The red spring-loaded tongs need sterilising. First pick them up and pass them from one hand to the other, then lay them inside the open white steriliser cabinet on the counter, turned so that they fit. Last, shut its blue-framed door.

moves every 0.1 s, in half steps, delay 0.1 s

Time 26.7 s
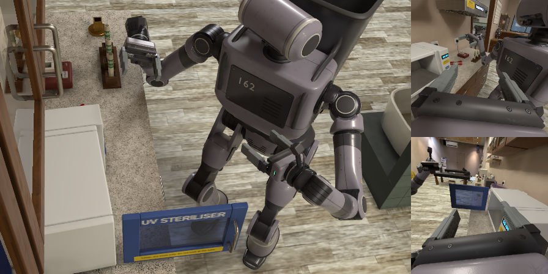C547 R477755548516508402406471482094e488818621 L561747483439513579580509560094e637792467

hold
R500494500 L500494500
R500482500e498482500 L500480500e500482500
R500464500e500464500 L500464500e500464500
R500452500e498452500 L500452500e500454500
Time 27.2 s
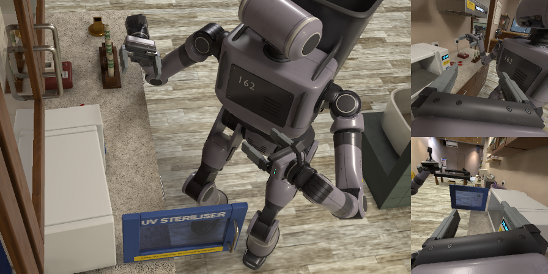C547 R477752548516508402406471482094e487816621 L561744483439513579580508560094e637791467

R500448500e492450500 L500448500e498452498
R500454500e496454499 L500452500e498454498
R500460500e502460500 L500460500e500460500
R500470500e512468499 L500472500e505466503
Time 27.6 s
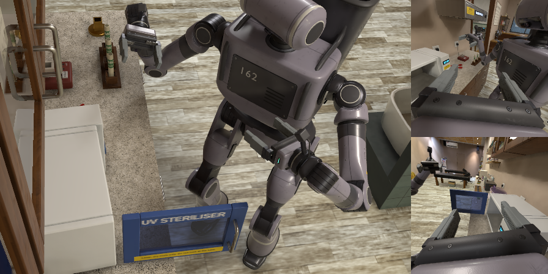C547 R477741548516508402406471482094e486806621 L561733483440513579580508560094e636780466

Re512482499 L500486500e505480505
R500498500
hold
hold
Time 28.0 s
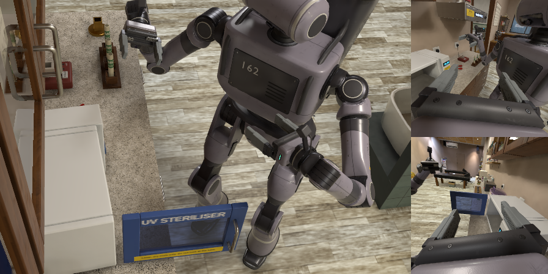C547 R477739548516508402406471482094e488801621 L561731483439513579580508560094e637776467

hold
R487512499503504497500
R473530498509510494495 L498502500
R456550495514516491500 L487514505497498497500
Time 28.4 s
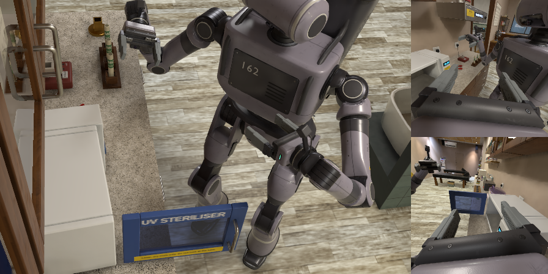C547 R475741548514509401405473484094e488802621 L561731483439513579580509560094e637776467

R446562496516522490491 L475530508494498493494
R439570495518526488500 L459548511492496490500
R436572496522526487488 L446562514489494488489
R436572496522526487500 L438570518487492487500
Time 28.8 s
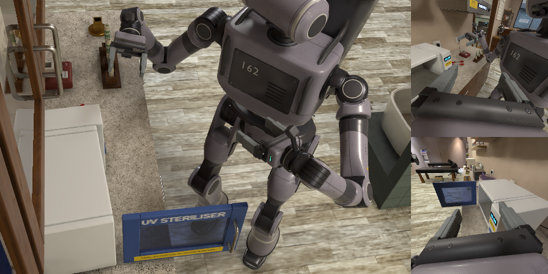C547 R464754546499521402402482497082e493804625 L555739485439520576579507561094e636777467

R436572496522526487496 L434574519486492485485
R438572497522526487500 L433576519486492483500
R438572497522526487497 L433578519486492483495
R438572497522528487500 L434578519484492483500
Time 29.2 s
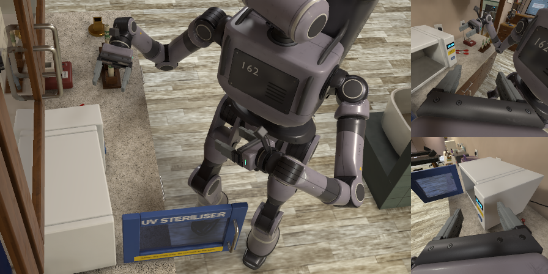C547 R450770546485537408401491513075e494803628 L540755489438534570576504565074e630779468

R438570499522528487496 L434578517484492483495
R438570499520526487500e490496494 L434576517486492483500
R438570499520526487496e487496489 L434576517486492483496
R440572499522526487500e483494487 L434576517484492483500
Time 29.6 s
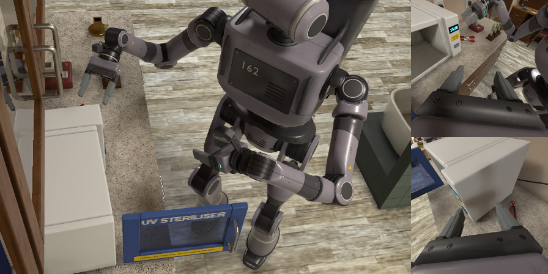C547 R437785545472553420405497531067e493802628 L526771493440549563573501569065e622779470

R441572501522528487497e478492484 L434576519484492485495
R439572501522528487500e477492480 L436574518486492485500
R439570501520526487497e476492475 L438572516486492485497
R447564500518522488500 L445564512487492487500
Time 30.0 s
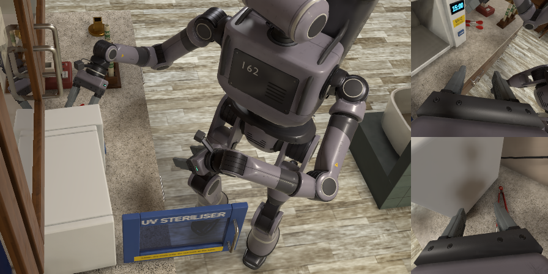C547 R424801545464568436413500549061e489801625 L512788497443563554569500572057e612779473

R455554500516520490500 L456552512489492488500
R469538501511514493500 L469536507492494492500
R482522500505508497500 L480522504
R492510500504504499500 L492510502498500498500
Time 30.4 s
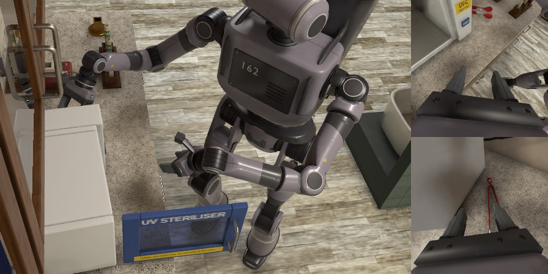C547 R416812545462576448420501560061e484799620 L503798499447570547566500575057e603778476

hold
L500498500500500500500
hold
R500504500
R500518502
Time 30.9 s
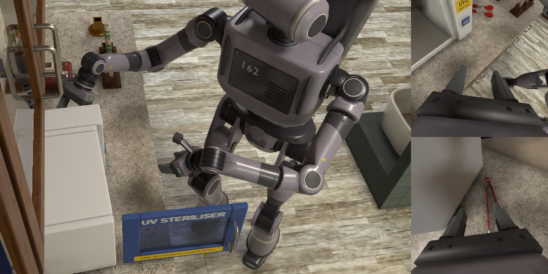C547 R415812545461577449420500561061e484799619 L503798499447571546566500575057e602778477

R500536502
R500552502498502500500
R500562502
R499562504500502500500
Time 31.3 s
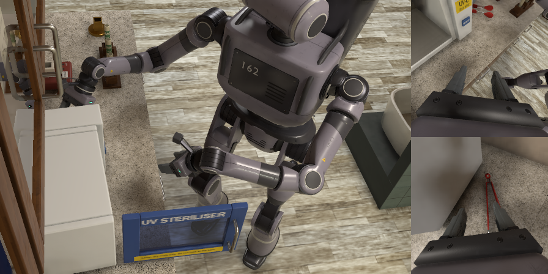C547 R415819546461576449421500561061e486801620 L503798499447571547566500575057e602778477

R497552505e518512496
R488534509504492499500e499500496
R476516513506482499500
R467504518507474496500
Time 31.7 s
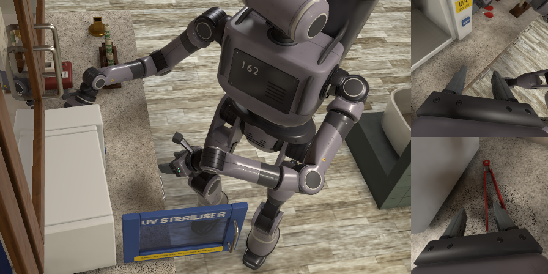C547 R414830547462577449420500560061e489803620 L503798499447571547566500575057e602778477

R464502520507472496500
R460500521507472496500
R462500521507470496500
R464500522507470496500
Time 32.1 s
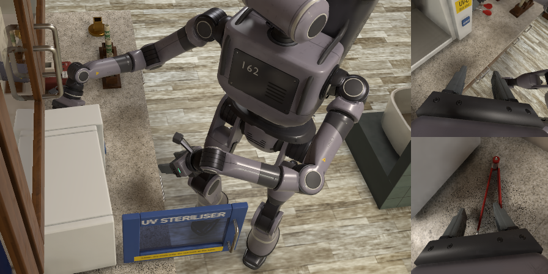C547 R406831551474581447410499543061e480796619 L503798499447571546566500575057e602778477

R464500520508472498500
R467500509508472498500
R474500492508470498500
R487500460506472499500
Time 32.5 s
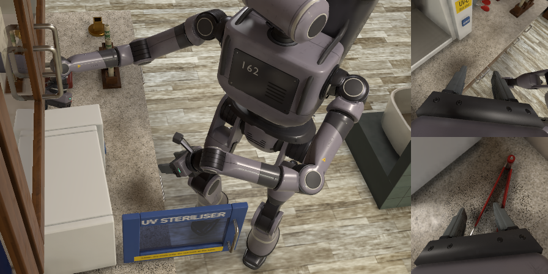C547 R399831554488584447402500522061e471787614 L503798499447571546566500575057e602778477

R502500434504472501500
R520500444504470501500
R531500475502470500500
R542500505502470500500
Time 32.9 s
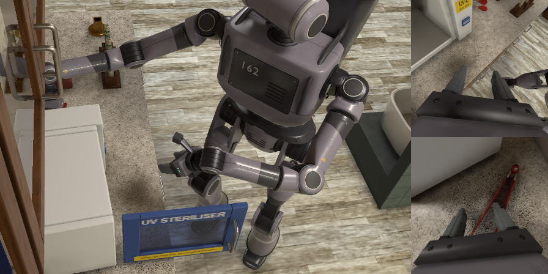C547 R399831544500586448400500500061e466780600 L503798499447571547566500575057e602778477

R548502522502468500500
R550502530502468500500e514520534
R552500531502468498500
R554502531502468498500
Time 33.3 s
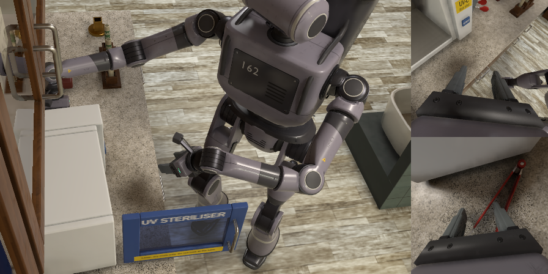C547 R408831547511586451403500478062e467783605 L503798499447571547566500575057e602778477

R554500531503466497500
R556500533503466495500
R558498532503466493500
R559498534505466493500
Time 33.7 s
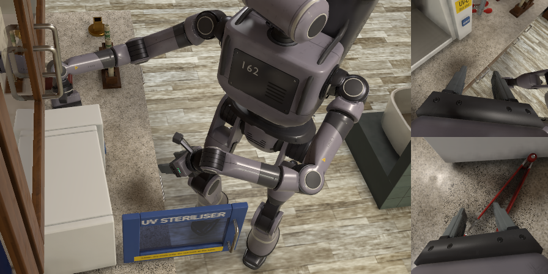C547 R420831554524587457411502455061e470785613 L503798499447571547566500575057e602778477

R561498534505466493500e510506526
R565500533505466493500e511504530
R574500527503466493497e509496541
R590500509499468494500e516500544
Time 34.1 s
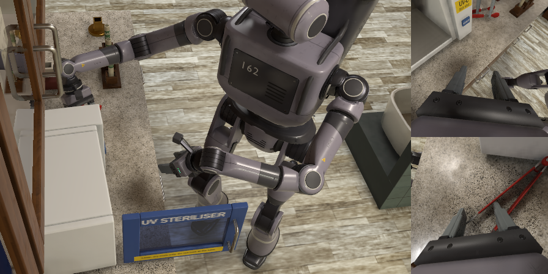C547 R432830561537587466424507435063e472786620 L503798499447571547566500575057e602778477

R606502489492470493500e526514535
R617502466486470493495e533528521
R628504441480470492500e534538505 L502502498
R629504418477470491500e531546485
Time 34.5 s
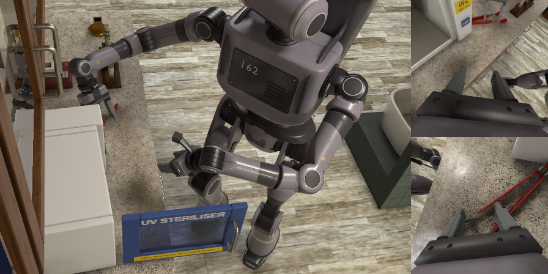C547 R447830564538587469426508433068e477787631 L502798500447571546566500575057e602778477

R618506404475474491500e528548469
R594516407484488493500e526546461
R583522402486500491500
R574520400490504490500
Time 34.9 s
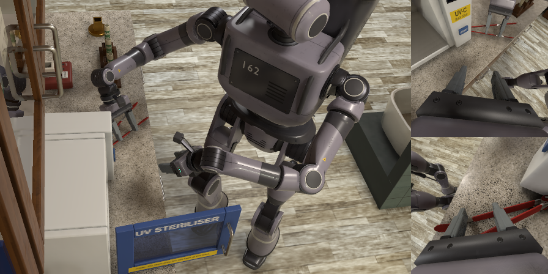C547 R468828548541582460429501430059e484795629 L503798500447571546566500575057e602778477

R576520399489502488500
R574520401e524538435
R577520405490496494500e528538430
R561500417491492498500e516524433
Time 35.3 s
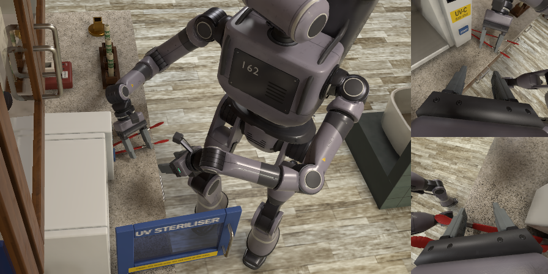C547 R482830529542579455426502433060e488802618 L503799499447571546566500575057e602778477

R553496433496490499500e509512439
R538498451498492498500
R522498469498496500500
R499490496498498500500
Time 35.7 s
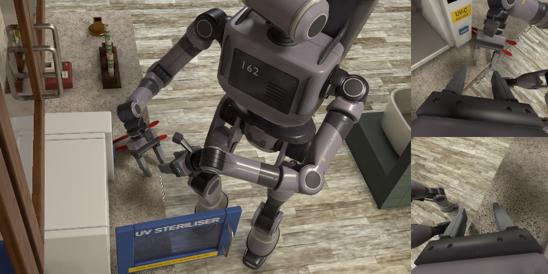C547 R494831514546577456430500428060e490806605 L503798499447571547566500575057e602778477

R481478516 L498502502
R470458531500500500500 L488510509
R471440537500502500500 L471522519500502498497
R482432549500508500500e485486536 L453536529498504498500
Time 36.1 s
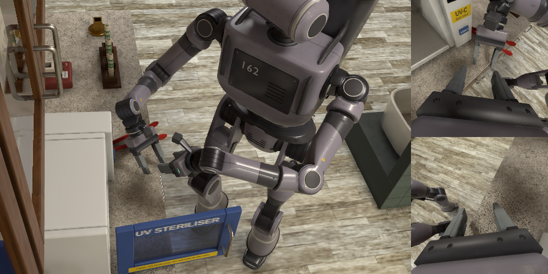C547 R491826516546577455431500428060e488804607 L502799500447571547566500575057e601778478

R497436562500512500497e497492552 L442544535498506498500
R510448563502514500500 L443544537498506498500
R515460556502514498500 L448540532498504498500
R511474541500512498500 L462528523498502498500
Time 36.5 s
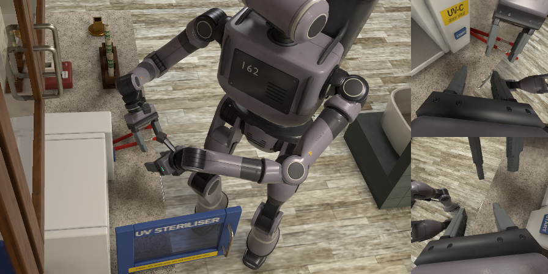C547 R490812528542577452425499433060e486801617 L491808507450572548569500572054e590777485

R508484527500506500500 L476516513
L489508505498500500500
hold
R500500500
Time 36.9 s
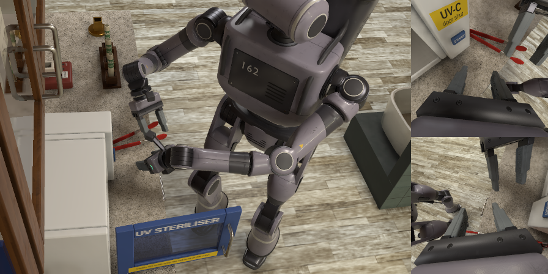C547 R492808535540577450422499438057e487800623 L485812510451573548570500571054e583775491

hold
R498500500500502500500
R494502499502508500500
R490502500502514500500
R484502502502524500500
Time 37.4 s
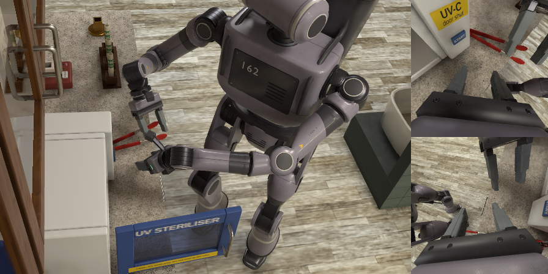C547 R491808535539577449420500440057e487800623 L485812510451573548570500571054e583775491

R480504502504530499500
R478504503506534499500e518508508
R476504501506536499503 L500500500
R476504503504538499500
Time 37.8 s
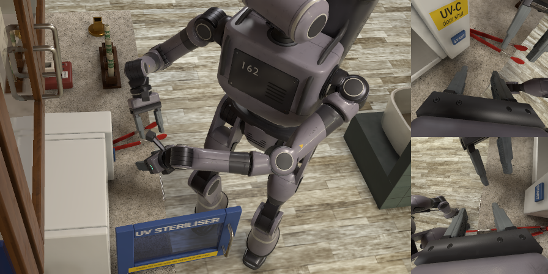C547 R487809535528578445410502457057e490801625 L485812510451573548570500571054e584775491

R476504503504538499500
R476504503506536499500
R478504503506536499500
R479504505506536499500
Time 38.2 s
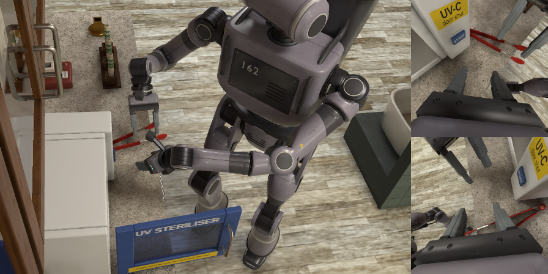C547 R482810536513580442401504484060e493803627 L485812510451573548570500571054e584775491

R479504505506536499500
R477504505506536499500
R477504505504538501500e511512487
R477504505504538501503e513514485
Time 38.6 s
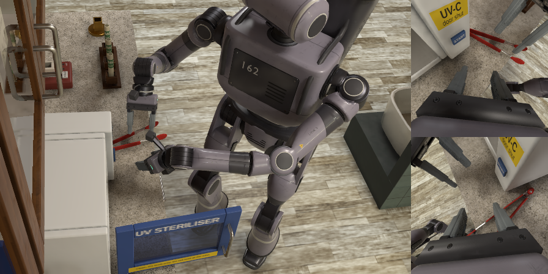C547 R477810537499583444401506511060e495804626 L485812510451573548570500571054e584775491

R479504505506536499500e507508484
R479504507506536499500e492498492
R479504507506536499500e482490500
R477504507506536499500e474486502
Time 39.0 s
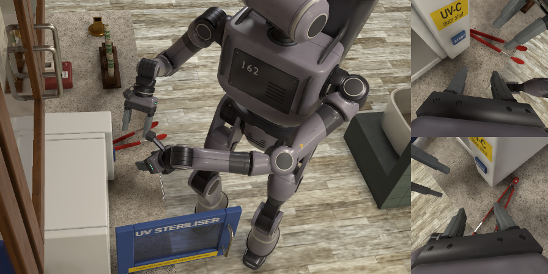C547 R472811538484585450408505538063e496806623 L485812510451573548570500571054e583775491

R477504507506536499500e473484500
R479504509506536499500e472484496
R477504509506536499500e472484494
R477504509506538499503e471484490
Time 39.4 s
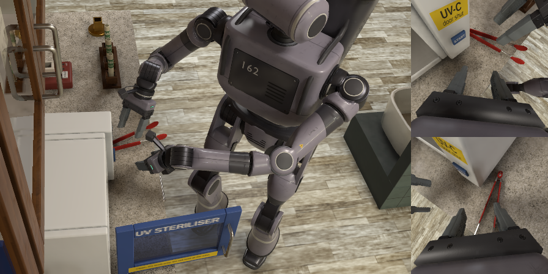C547 R468812540472587459421503561063e490802623 L485812510451573548570500571054e584775491

R479504509504536499500e473484488
R479504509504532499500e475484491
R483504506504528499500e475482491
R487502505504520499500e480484492
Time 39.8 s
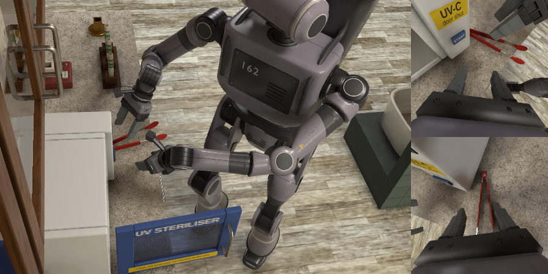C547 R463813542464589471440502580063e484799621 L485812510451573548570500571054e584775491

R493502504502512500500e485488497
hold
hold
hold
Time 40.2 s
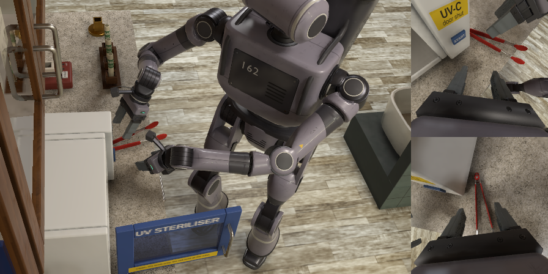C547 R461813542461589476449500586066e481796620 L485812510451573548570500571054e584775491

R500516500e494490512
R500534502e491482525
R501550504e486474528
R500556502500502500500e493482524
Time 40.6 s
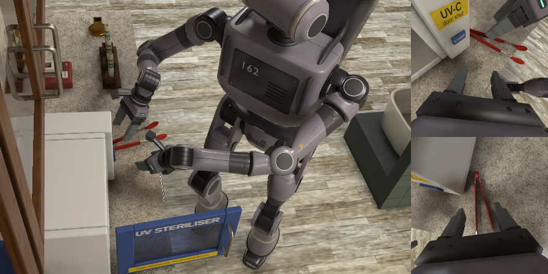C547 R461817542461589476448500586066e480794622 L485812510451573548570500571054e584775491

R498556502
R500552502
R500540502
R500526502
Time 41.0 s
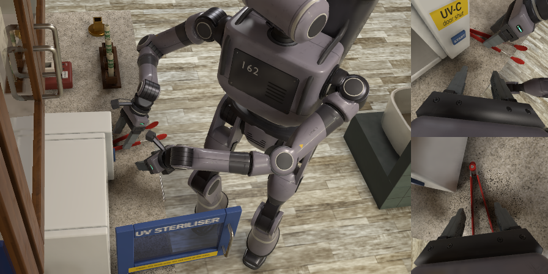C547 R461829543461589477449500586066e481793626 L485812510451573548570500571054e584775491

hold
hold
hold
R500500500500500500460
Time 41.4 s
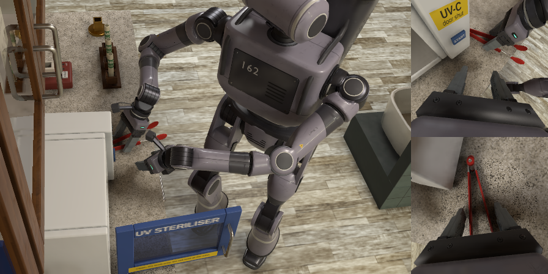C547 R461832543461589477449500586066e481793627 L485812510451573548570500571054e584775491

R500500500500500500460
R500500500500500500460
hold
R500500500500500500460
R500500500500500500490
R500500500500500500490
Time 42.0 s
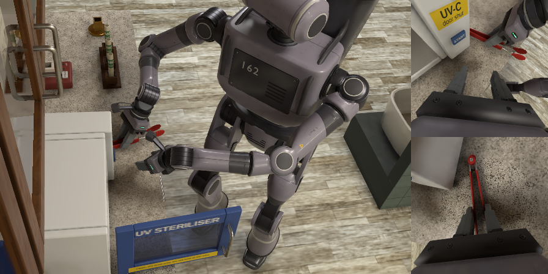C547 R461832543461589477449500586027e482793627 L485812510451573548570500571054e584775491

R500500500500500500490
R500500500500500500491
R500500500500500500491
R500500500500500500491
hold
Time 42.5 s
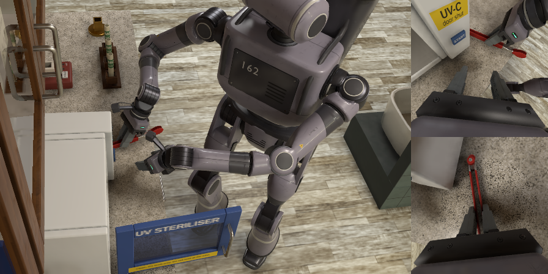C547 R461832543461589477449500586018e482793627 L485812510451573548570500571054e584775491

R500500500500500500494
R500500500500500500494
R500500500500500500494
hold
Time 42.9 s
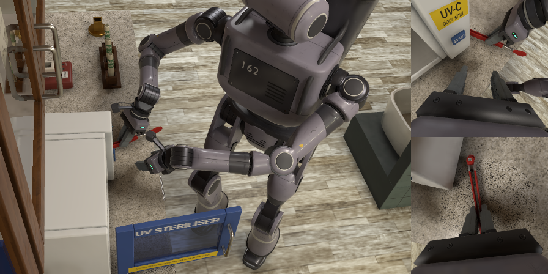C547 R461832543461589477449500586012e481793627 L485812510451573548570500571054e584775491

hold
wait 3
R513498511502494498500
R528498524502486498500
R545496537503478495500
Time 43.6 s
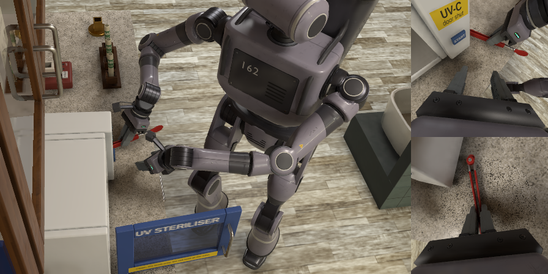C547 R463832545462589476446500584012e481793628 L485812510451573548570500571054e584775491

R553494544503472495500
R550494542503468495500
R546496533503466497500
R537496520503466497500
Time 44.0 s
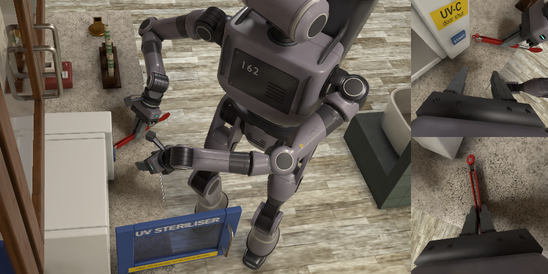C547 R473831553470591470430500571012e480784640 L485812510451573548570500571054e584775491

R529498510502468498500
R521500502500468500500
R518500496500466500500
R518500496502466498500
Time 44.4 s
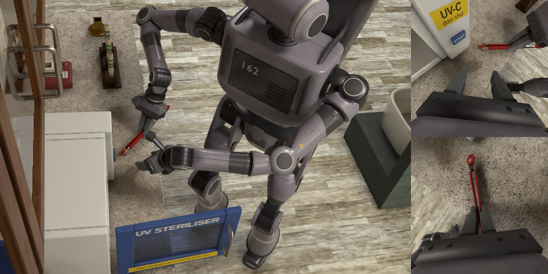C547 R479830555478591465414500552012e478775645 L485812510451573548570500571054e584775491

R516498497502468500500
R515500495500468500500
R513500493500466500500
R510500490500466498500
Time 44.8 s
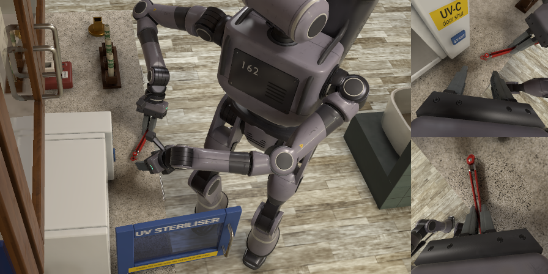C547 R482830554488591461404500529012e474769645 L485812510451573548570500571054e584775491

R507500484500468498500
R504500481500468500500
R502500479498466500500
R501500475498466498500
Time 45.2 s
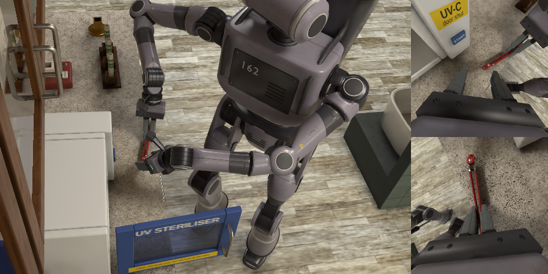C547 R483830550498591459400500505012e472766643 L485812510451573548570500571054e584775491

R498500474498466500500
R498500474500468500500
R497500476500468500500
R497500476498466500500
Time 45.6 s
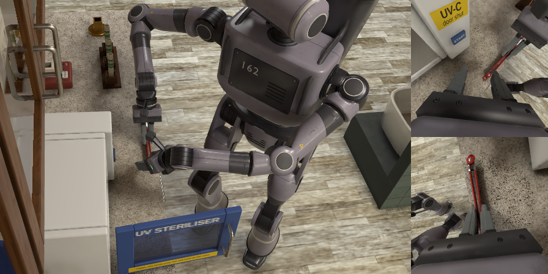C547 R483831545509591459402501480012e471770639 L485812510451573548570500571054e584775491

R497502476498466500500
R497500476498468500500
R497500476498468500500
R499500476500466500500
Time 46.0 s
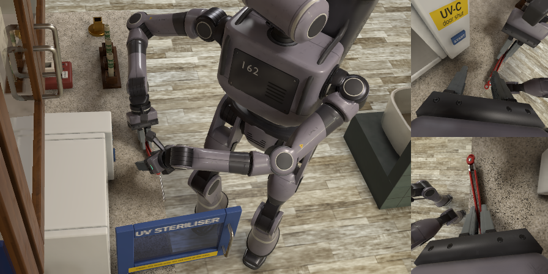C547 R483831540519590461410500457012e470774633 L485812510451573548570500571054e584775491

R499500476500466500500
R497500478498470500500
R496500482498474500500
R497500486500482500500
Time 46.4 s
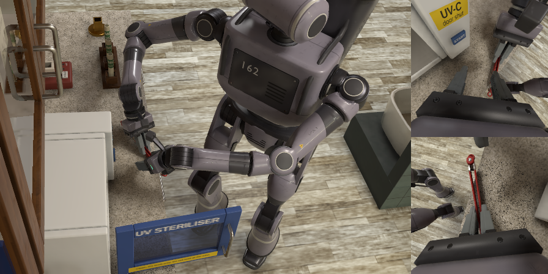C547 R482831535528590466422500437012e470779626 L485812510451573548570500571054e584775491

R500500492500488500520
R502500498
hold
R498498498500500500500
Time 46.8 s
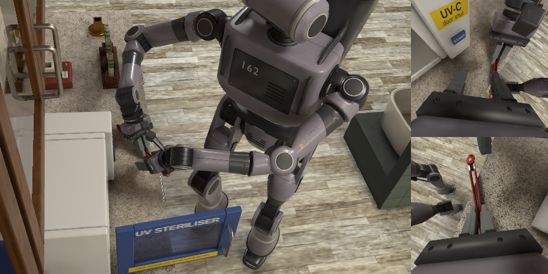C547 R482831533530590468428500431012e469781623 L485812510451573548570500571054e584775491

hold
R500500500
R500500502500500500533
hold
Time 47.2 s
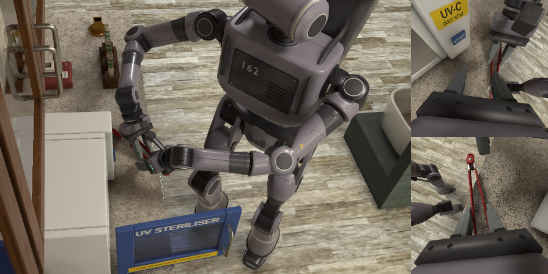C547 R482831533530590468428500431048e469781622 L485812510451573548570500571054e584775491

R500500500
hold
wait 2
R497478503
R493454508500500500497 L501500504
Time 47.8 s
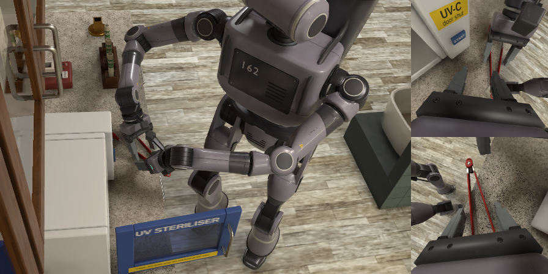C547 R482831533530590468428500431066e469781622 L485812510451573548570500571054e584775491

R490432510495496495500 L510502516
R490426510489492488500 L521506530
R492438508486488485500 L530508544498498498500
R495460505486486483500 L534508552
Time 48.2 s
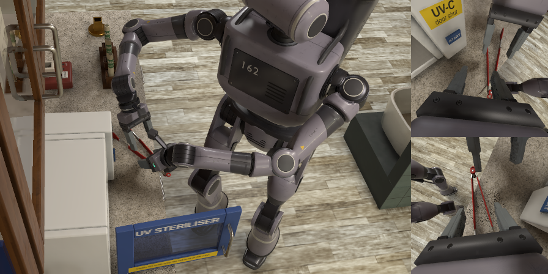C547 R480818535535587466430500429066e467775626 L487813514451573548570500571054e586777490

R497476505488490484493 L528506541500500498500e520524500
R498486502492494490500 L518504525
R498494500 L507500513
hold
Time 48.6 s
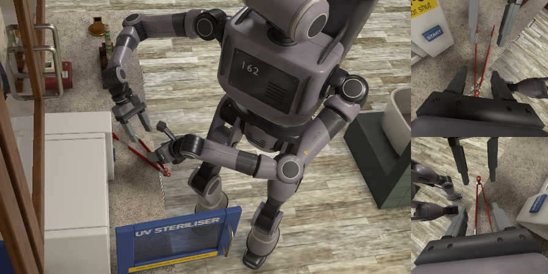C547 R479812536546580461435500424056e467772628 L493814522452574546569500572054e590782489

R500500500 L500500500
hold
L500504500
L495520505
L490542512500498500500
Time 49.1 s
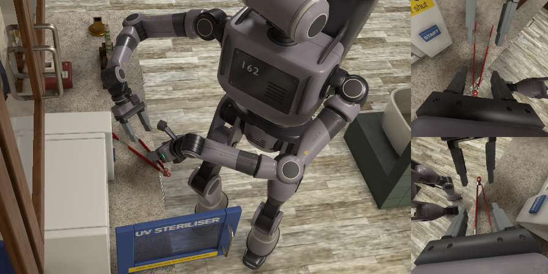C547 R479812536546580461435500424056e467772628 L493814523452574547570500572054e591783489

L490560512
L494568510
L497558503
L498540502
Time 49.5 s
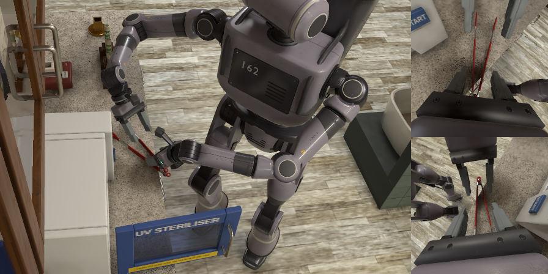C547 R479812536546580461435500424056e467772628 L491826525452574546569500572054e590786493

L500520500
hold
hold
L500500500500500500460
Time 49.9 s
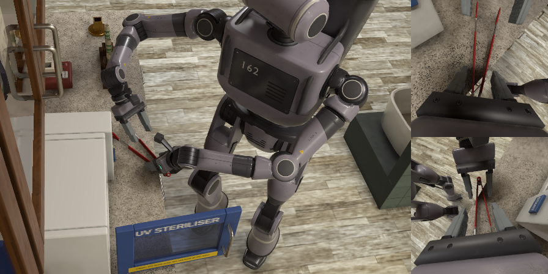C547 R479812536546580461435500424056e467772628 L491831525452574546569500572054e590787495

L500500500500500500460
L500500500500500500460
L500500500500500500460
L500500500500500500490
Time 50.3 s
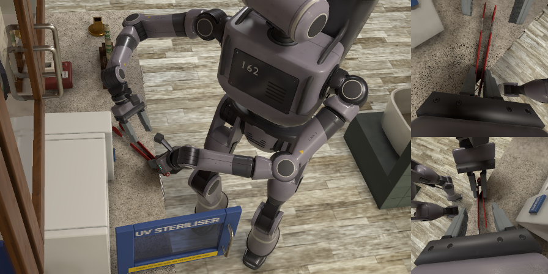C547 R479812536546580461435500424056e467772628 L491831525452574546569500572016e590787495

L500500500500500500492
L500500500500500500492
L500500500500500500493
L500500500500500500493
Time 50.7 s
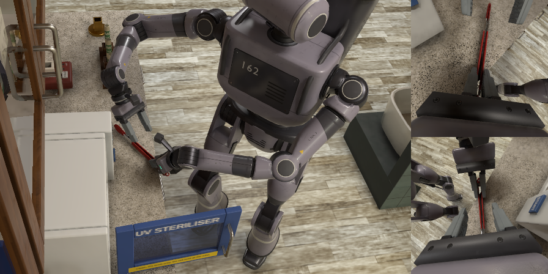C547 R479812536546580461435500424056e467772628 L491831525452574546569500572015e590787495

L500500500500500500493
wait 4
L500482500
R502498498498500500500 L502460498
R506490490494502499500 L504442491498502502500
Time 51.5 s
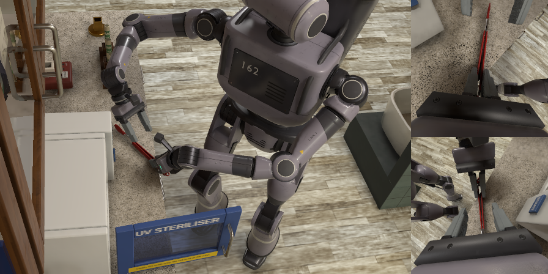C547 R479812536546580461435500424056e467772628 L491830525452574546569500572014e590787495

R512478481489506498500 L509436477497504505500
R520464469484510500500 L520442452496508509500
R527454457479512498500 L527452428495510515500
R530448450475514497500 L533458417493512516500
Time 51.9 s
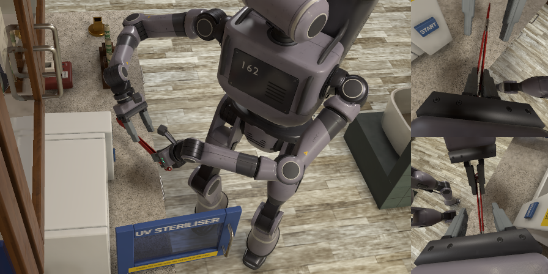C547 R482807532545576453432495426056e467772629 L493818520451574545571504570014e592783488

R529444448473514498500 L533460417493514516500e541496464
R527450457475514497500 L529466428493512514500
R523458464479512498500 L524474441494508512500
R515472476485508499500 L516480460496506509500
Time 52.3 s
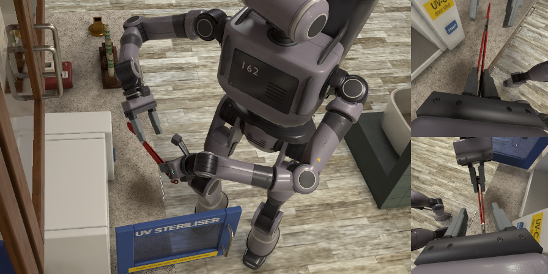C547 R488796522540565436425483436056e468774628 L500810503447571546576516563014e601782480

R509484484491504498500 L508488474499504506500
R505494493 L503494487
R502498498
hold
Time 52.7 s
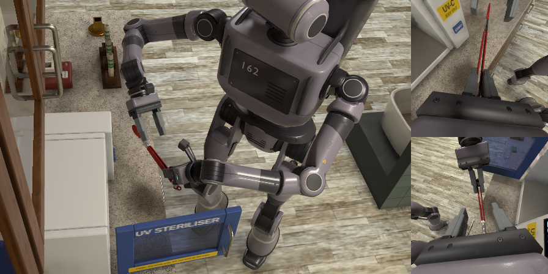C547 R490792518538560430422480440056e468776626 L503807496445569547577521560014e604781478

hold
R500520492498500500497
R500540484498500498492
R500552480497498497500
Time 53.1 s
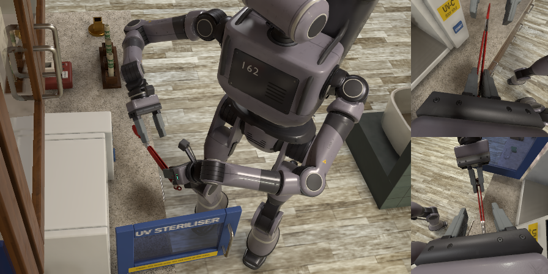C547 R490795517538560430423479440056e468777626 L503807496445569547577521560014e604781478

R499556478495498497490
R500546482
R502532489
R501514494
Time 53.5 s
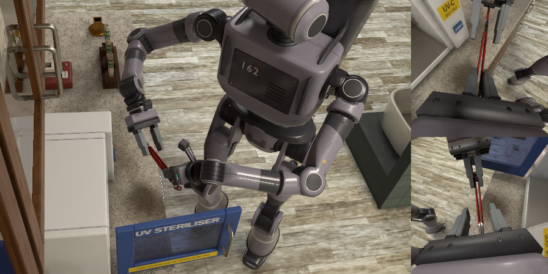C547 R490805513540557429423479440046e471784623 L503807496445569547577521560014e604781478

hold
hold
R500500502500500500460
R500500502500500500460
R500500500500500500460
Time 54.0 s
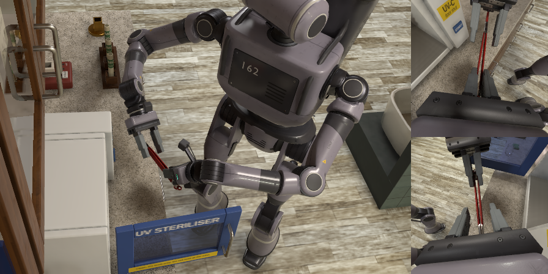C547 R490806512540557429423479440046e472785623 L503807496445569547577521560014e604781478

hold
R500500500500500500466
hold
hold
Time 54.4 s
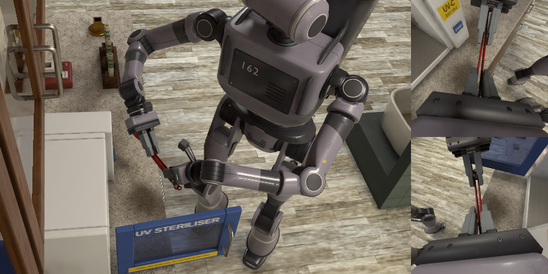C547 R490806512540558429423479440014e472785623 L503807496445569547577521560014e604781478

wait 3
L502500500500500500536
hold
hold
L500500500
hold
hold
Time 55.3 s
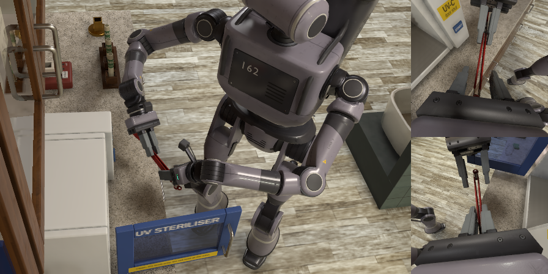C547 R490806512540558429423479440014e472785623 L503807496445569547577521560050e604781478

L504488499
L510468498
L519444494500498500500
L527422492502492500500
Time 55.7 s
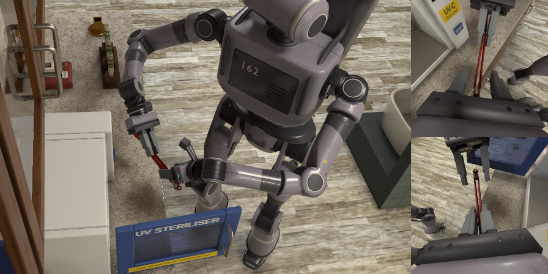C547 R490806512540558429423479440014e472785623 L504804496445569547577521560050e605780477

R502500489502502502500 L533414484502480498497
R506500472507506505500 L536420478503470497500
R513502448514508509500 L537428473505466497500
R518504426521512512500 L539430471507464496500
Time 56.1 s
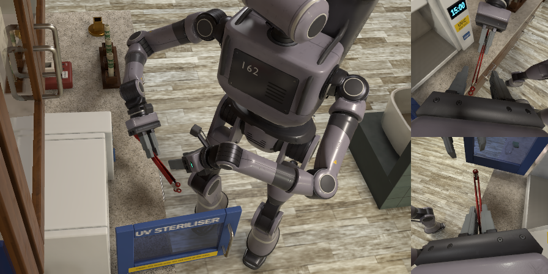C547 R491806510538560429422479441014e472786619 L511787493440569540568519570050e611775471

R520500414524518515500 L537430471505464497500
R519496412525520519500 L537432473505464497496
R513486421521520522500 L536434469505464495493
R504472436516522525500 L531438462505462495500
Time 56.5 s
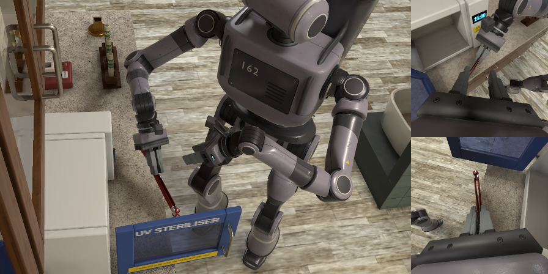C547 R495807492523575437418481447010e472789594 L519772487432569525548514587043e618769466

R492454457506524527500 L525448456505462497496e512474489
R483440477498524527500 L519456447505464497500
R477440489492524526500 L512464436505464497494
R472446492490524527500 L504472425505462497500
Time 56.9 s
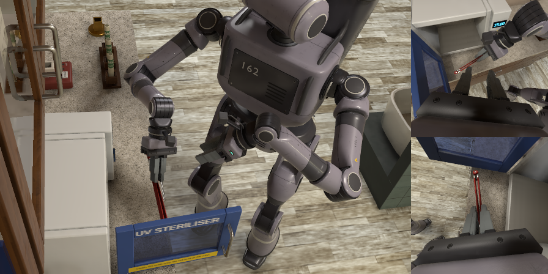C547 R494798482498581441414468460010e474784577 L525760478430570509522510597036e622762463

R469460490489524525500 L498482416505462497493
R466476485487526523500 L490490408505464495500
R464496477486528520500e503492485 L486496403505464495493
R461514472485530518500e501488485 L486498401503464497500
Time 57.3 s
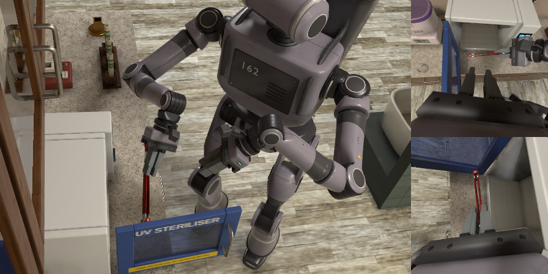C547 R487790480471573438416449479010e474781572 L524755460431572493495505600023e621757462

R460528468487530515500e496478482 L486498399503462497493
R462536466487530513500e484448475 L486498399503462497500
R460542466487530513500e480420464 L485500405503464497500
R456542469485532514500e492414453 L487500413503468497500
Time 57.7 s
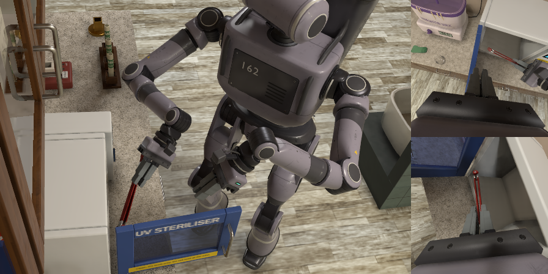C547 R479795473449562440421439503010e473775568 L522755438437575478468502595008e616752462

R458542468484532512500e512430444 L491498430502474498492
R456540469486532511500e530454440 L493498452500482500500
R458540468487532513500e544480441 L496500474500490500500
R460540468487532513500e558496438 L497500488
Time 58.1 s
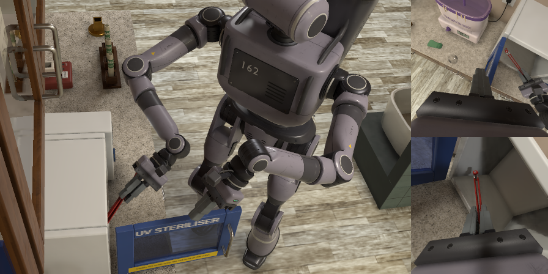C547 R470804466430549448432433528010e475761556 L520755423444576468451500587000e610747464

R465538471486530511500e565512442
R469534472486526511500e569524452
R477530479490520508500e564526463
R485520487493514506500e550518475
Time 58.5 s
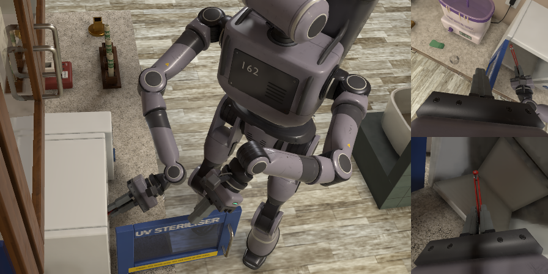C547 R461811459416537461447431549010e488763544 L519755422444576467449500586000e609746464

R493512495496508501500e528510486
R500508500500504500500e513504493
hold
hold
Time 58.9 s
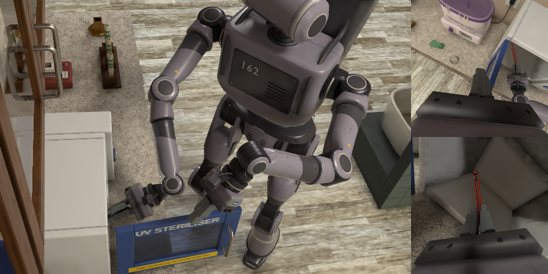C547 R459814458412533466453431555010e495765541 L519755422444576467449500586000e609746464

hold
R500500500
R498500498500498500500
R485502497500494498500
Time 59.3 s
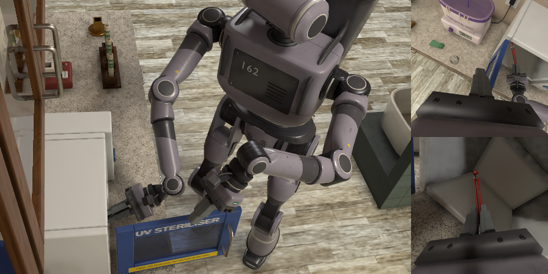C547 R459814458412533466453431555010e495765540 L519755422444576467449500586000e609746464

R467504497501488496500e473480508
R448508497501482496500e462470515
R438508495501478496500e459474519
R435510494501480494500
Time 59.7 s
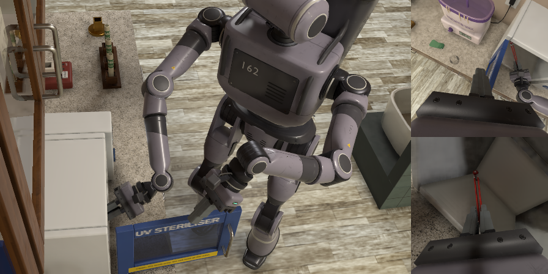C547 R451816457417535457445432549010e490762542 L519755422444576467449500586000e609746464

R439508491501482494500
R445508492501486496500
R449506493502492500500
R461504492500494500500
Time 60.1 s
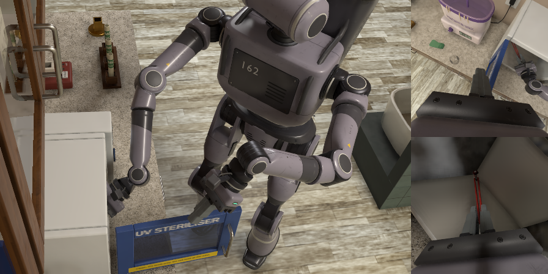C547 R438817455424539448437434542010e485760546 L519755422444576467449500586000e609746464

R474502494
R485500497
R496500499500500500500
hold
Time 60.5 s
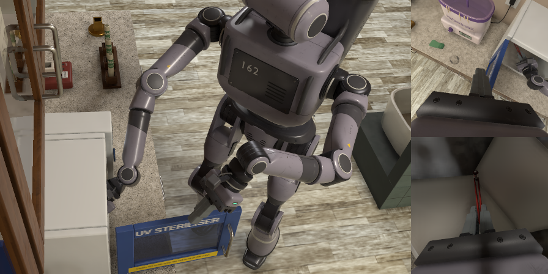C547 R433818454425539446437434541010e486763546 L519755422444576467449500586000e609746464

R500498500
hold
R498502500
R500504500
R502506500
R500508500
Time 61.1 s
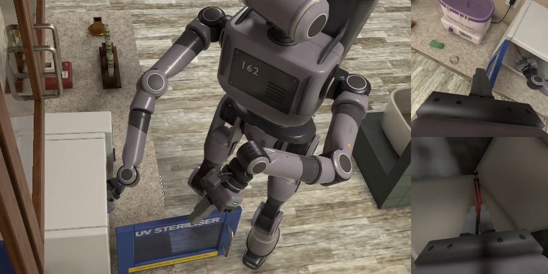C547 R433818454425539446437434540010e486763546 L519755422444576467449500586000e609746464

R500508500
R502508500
R502508500
R500500500500500500500
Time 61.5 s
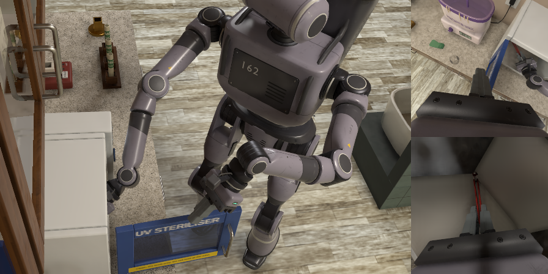C547 R433820454425539446437434540010e487764546 L519755422444576467449500586000e609746464

hold
hold
hold
R502500500
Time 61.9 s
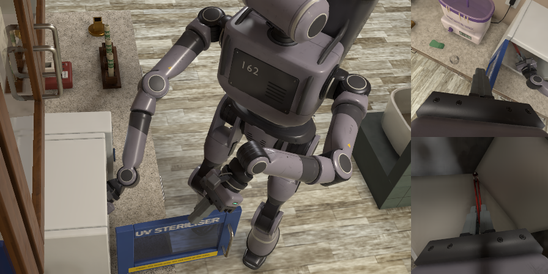C547 R433820454425539446436434540010e487764546 L519755422444576467449500586000e609746464

hold
R502500500498500498512
R502494500
R502488500498500500525
R498484500
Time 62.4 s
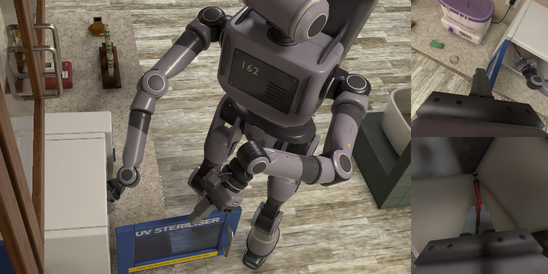C547 R433819454426539446436435540010e486764546 L519755422444576467449500586000e609746464

R498486502500502500531
R498490502
R500490500500500500516
R500490500
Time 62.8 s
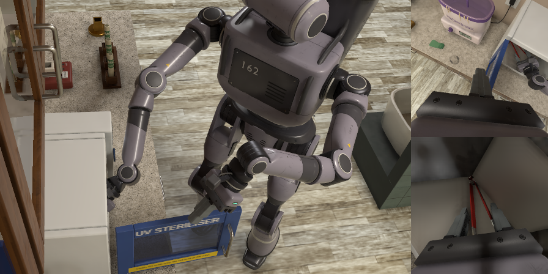C547 R433816454425539446436434541064e485761546 L519755422444576467449500586000e609746464

R500488500500500500504
R500492500
R498496500
R498498500
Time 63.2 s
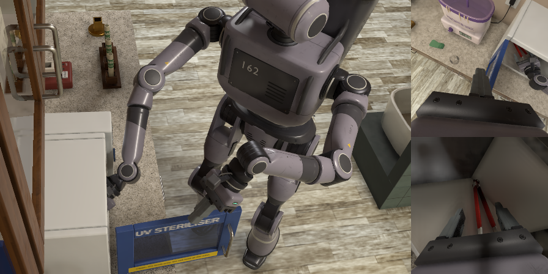C547 R433814454425539446436434540070e484760547 L519755422444576467449500586000e609746464

hold
hold
hold
R519500504499502494500
R541500507497506488500
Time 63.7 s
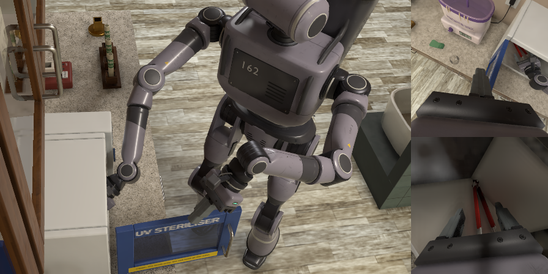C547 R433814454425539446436435541070e483760547 L519755422444576467449500586000e609746464

R559500509495510485500
R568502511494512483500
R572502513494512481500
R576498512493512479500
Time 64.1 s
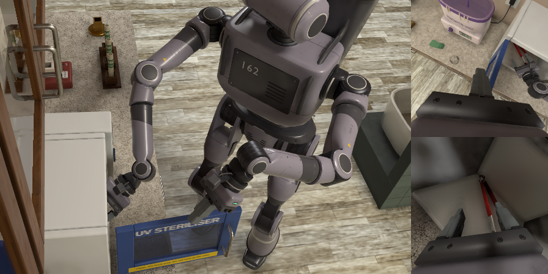C547 R446814456427546450432444548070e481757548 L519755422444576467449500586000e609746464

R586490508493512477500
R592480508492512475500
R588478527494504473500
R575480551498494472500e458468534
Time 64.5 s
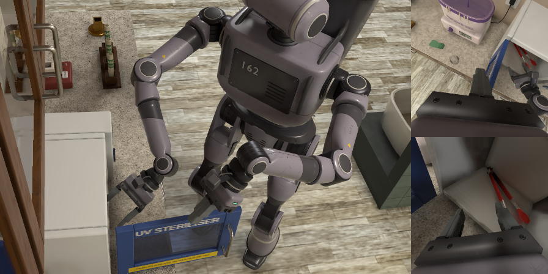C547 R465811458432556453428460556070e481754548 L519755422444576467449500586000e609746464

R553486572500484473500
R536490586501476477500
R525492595500472480500
R522492600502472479500
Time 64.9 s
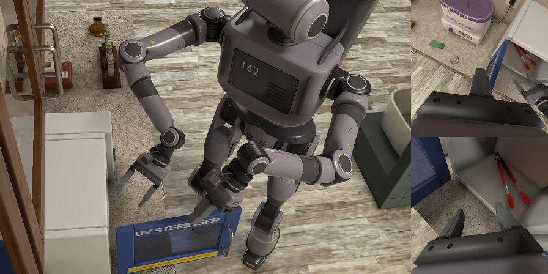C547 R476808474450566444415474546070e469748560 L519755422444576467449500586000e609746464

R520490600502472479500e450478614
R518488600502474479504
R516488601502474479500
R512488600502476481505
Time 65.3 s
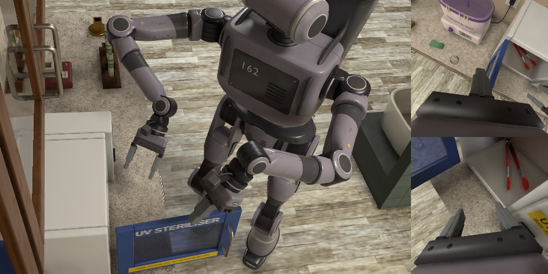C547 R480805496472572437405487528070e458745584 L519755422444576467449500586000e609746464

R508490592500478484500
R507490578501480485500e504488608 Le500500500
R506492556500486490500e509488576
R506494536501492494500
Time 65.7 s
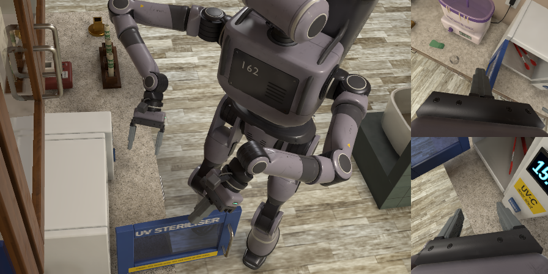C547 R482803514490574434401498513075e456743610 L519755422444576467449500586000e609746464

R502500518501496496500
hold
hold
hold
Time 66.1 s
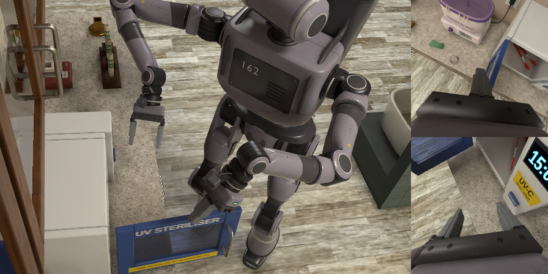C547 R482803517493575434401500511075e457742617 L519755422444576467449500586000e609746464

L498512492500496500500
L497530486500492500500
R500500500 L498556490
L500574498
L499582506
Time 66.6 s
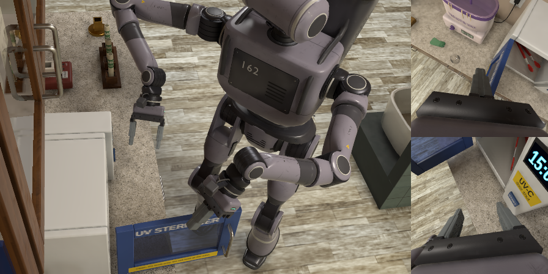C547 R482803517493575434401500511075e457742616 L519761420446576465446500584000e609749464

L495574515
L492546530
L490518549500502502500
L487502569498508502500
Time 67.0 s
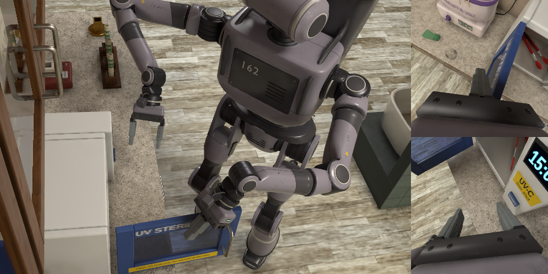C547 R482803517493575434401500511075e457742617 L518776423446576465446500584000e612758464

L485500579497512505500
L479502582495514507500
L473500580497516507500
L464500580497518507500
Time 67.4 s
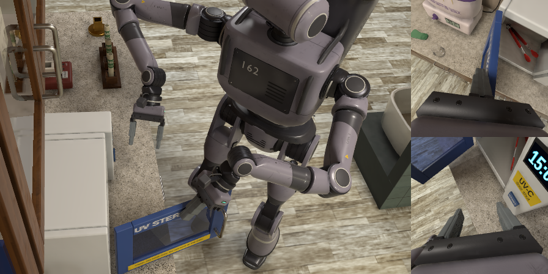C547 R482803517493575434401500511075e457742617 L515776439440573468453500588000e614762465

L457500575498518509500
L452500570498518509500
L449500565498516509500
L445500557497514507500
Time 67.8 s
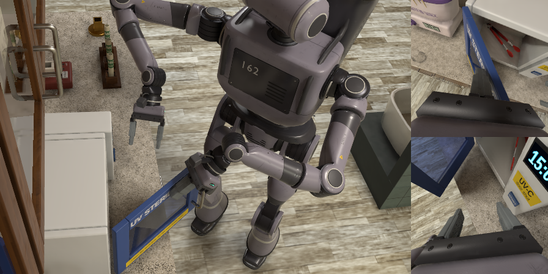C547 R482803517493575434401500511075e457742617 L506776455432569474464500593000e610765467

L445500547497514507500
L445498539498514509500
L448500532497512507500
L451500527499510504500
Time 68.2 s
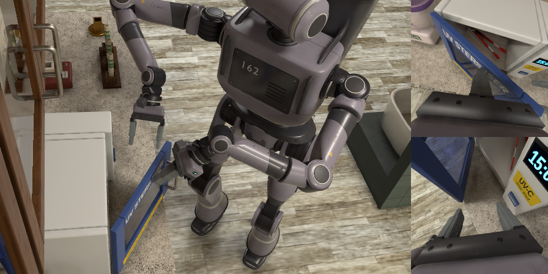C547 R482803517493575434401500511075e457742617 L494776466426565481474500597000e602765471

L454500523499510506500
L459500517499508506500
L460500515499508504500
L461498511499508504500
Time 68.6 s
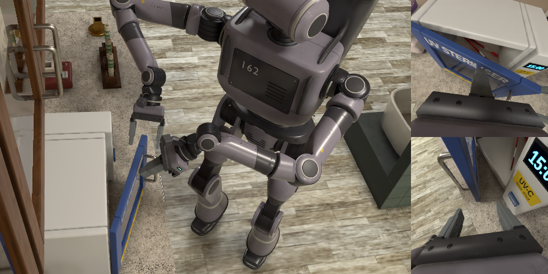C547 R482803517493575434401500511075e457742617 L484776471423562485481500598000e595765475

L465498508499506504500
L469498507499504504500
L471498507499504504500
L474500504500506502500
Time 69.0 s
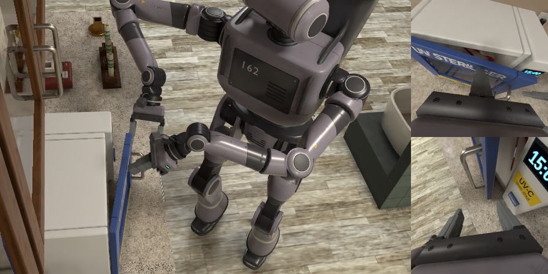C547 R482803517493575434401500511075e457742617 L476776473421560489486500599000e589763479

L476500503500506502500
L478500503498504502500
L478498503498504502500
L480500500500504502500
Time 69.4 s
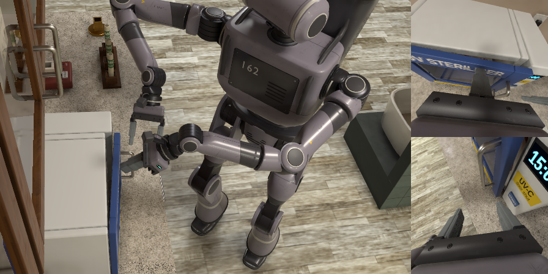C547 R482803517493575434401500511075e457742617 L471776474419558492490500599000e585761482

L482500500
L490500502
hold
hold
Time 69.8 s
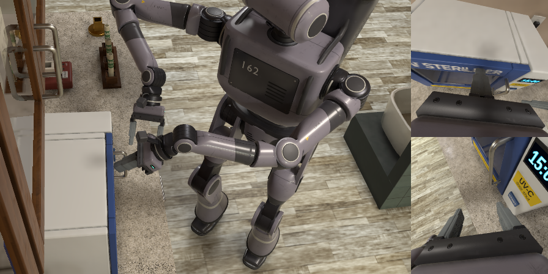C547 R482803517493575434401500511075e457742617 L467776474419558493492500600000e582760484

L500502498
hold
hold
L515496503
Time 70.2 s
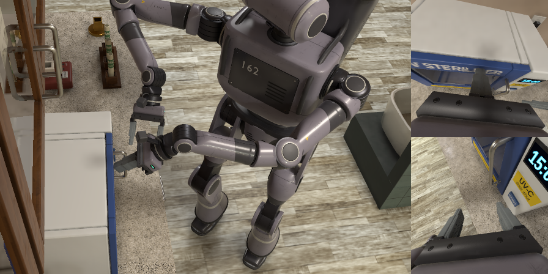C547 R482803517493575434401500511075e457742617 L467776474419558493491500600000e582760484

L534490507500500502518
L555482508
L566472510500502500540
L572462511500502498540
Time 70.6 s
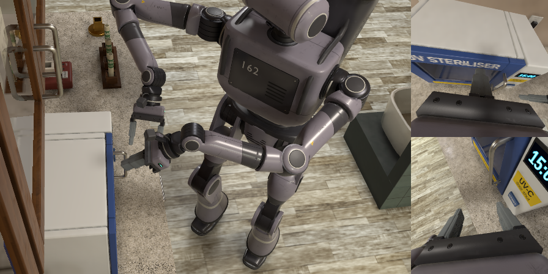C547 R482803517493575434401500511075e457742617 L474774475418557493491500600000e588762479

L572458511500500498540
L566462510500500500540
L553468509502500500540
L536478506502500500540
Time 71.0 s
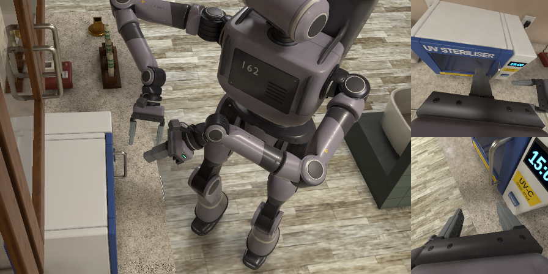C547 R482803517493575434401500511075e457742617 L489766477418557493492501600000e599763472

L522486505500500500540
L511494502500500500540
hold
hold
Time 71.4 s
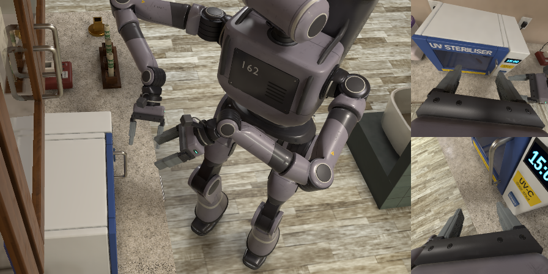C547 R482803517493575434401500511075e457742617 L494762478418557493491500600080e603763470

hold
hold
hold
hold
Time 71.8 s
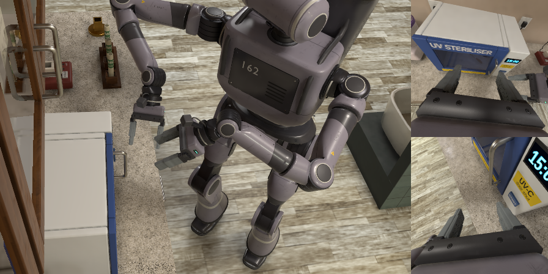C547 R482803517493575434401500511075e457742617 L494762478418557493491500600080e603763470

hold
hold
hold
hold
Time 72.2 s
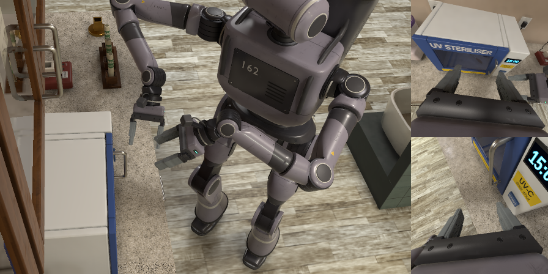C547 R482803517493575434401500511075e457742617 L494762478418557493491500600080e603763470

done
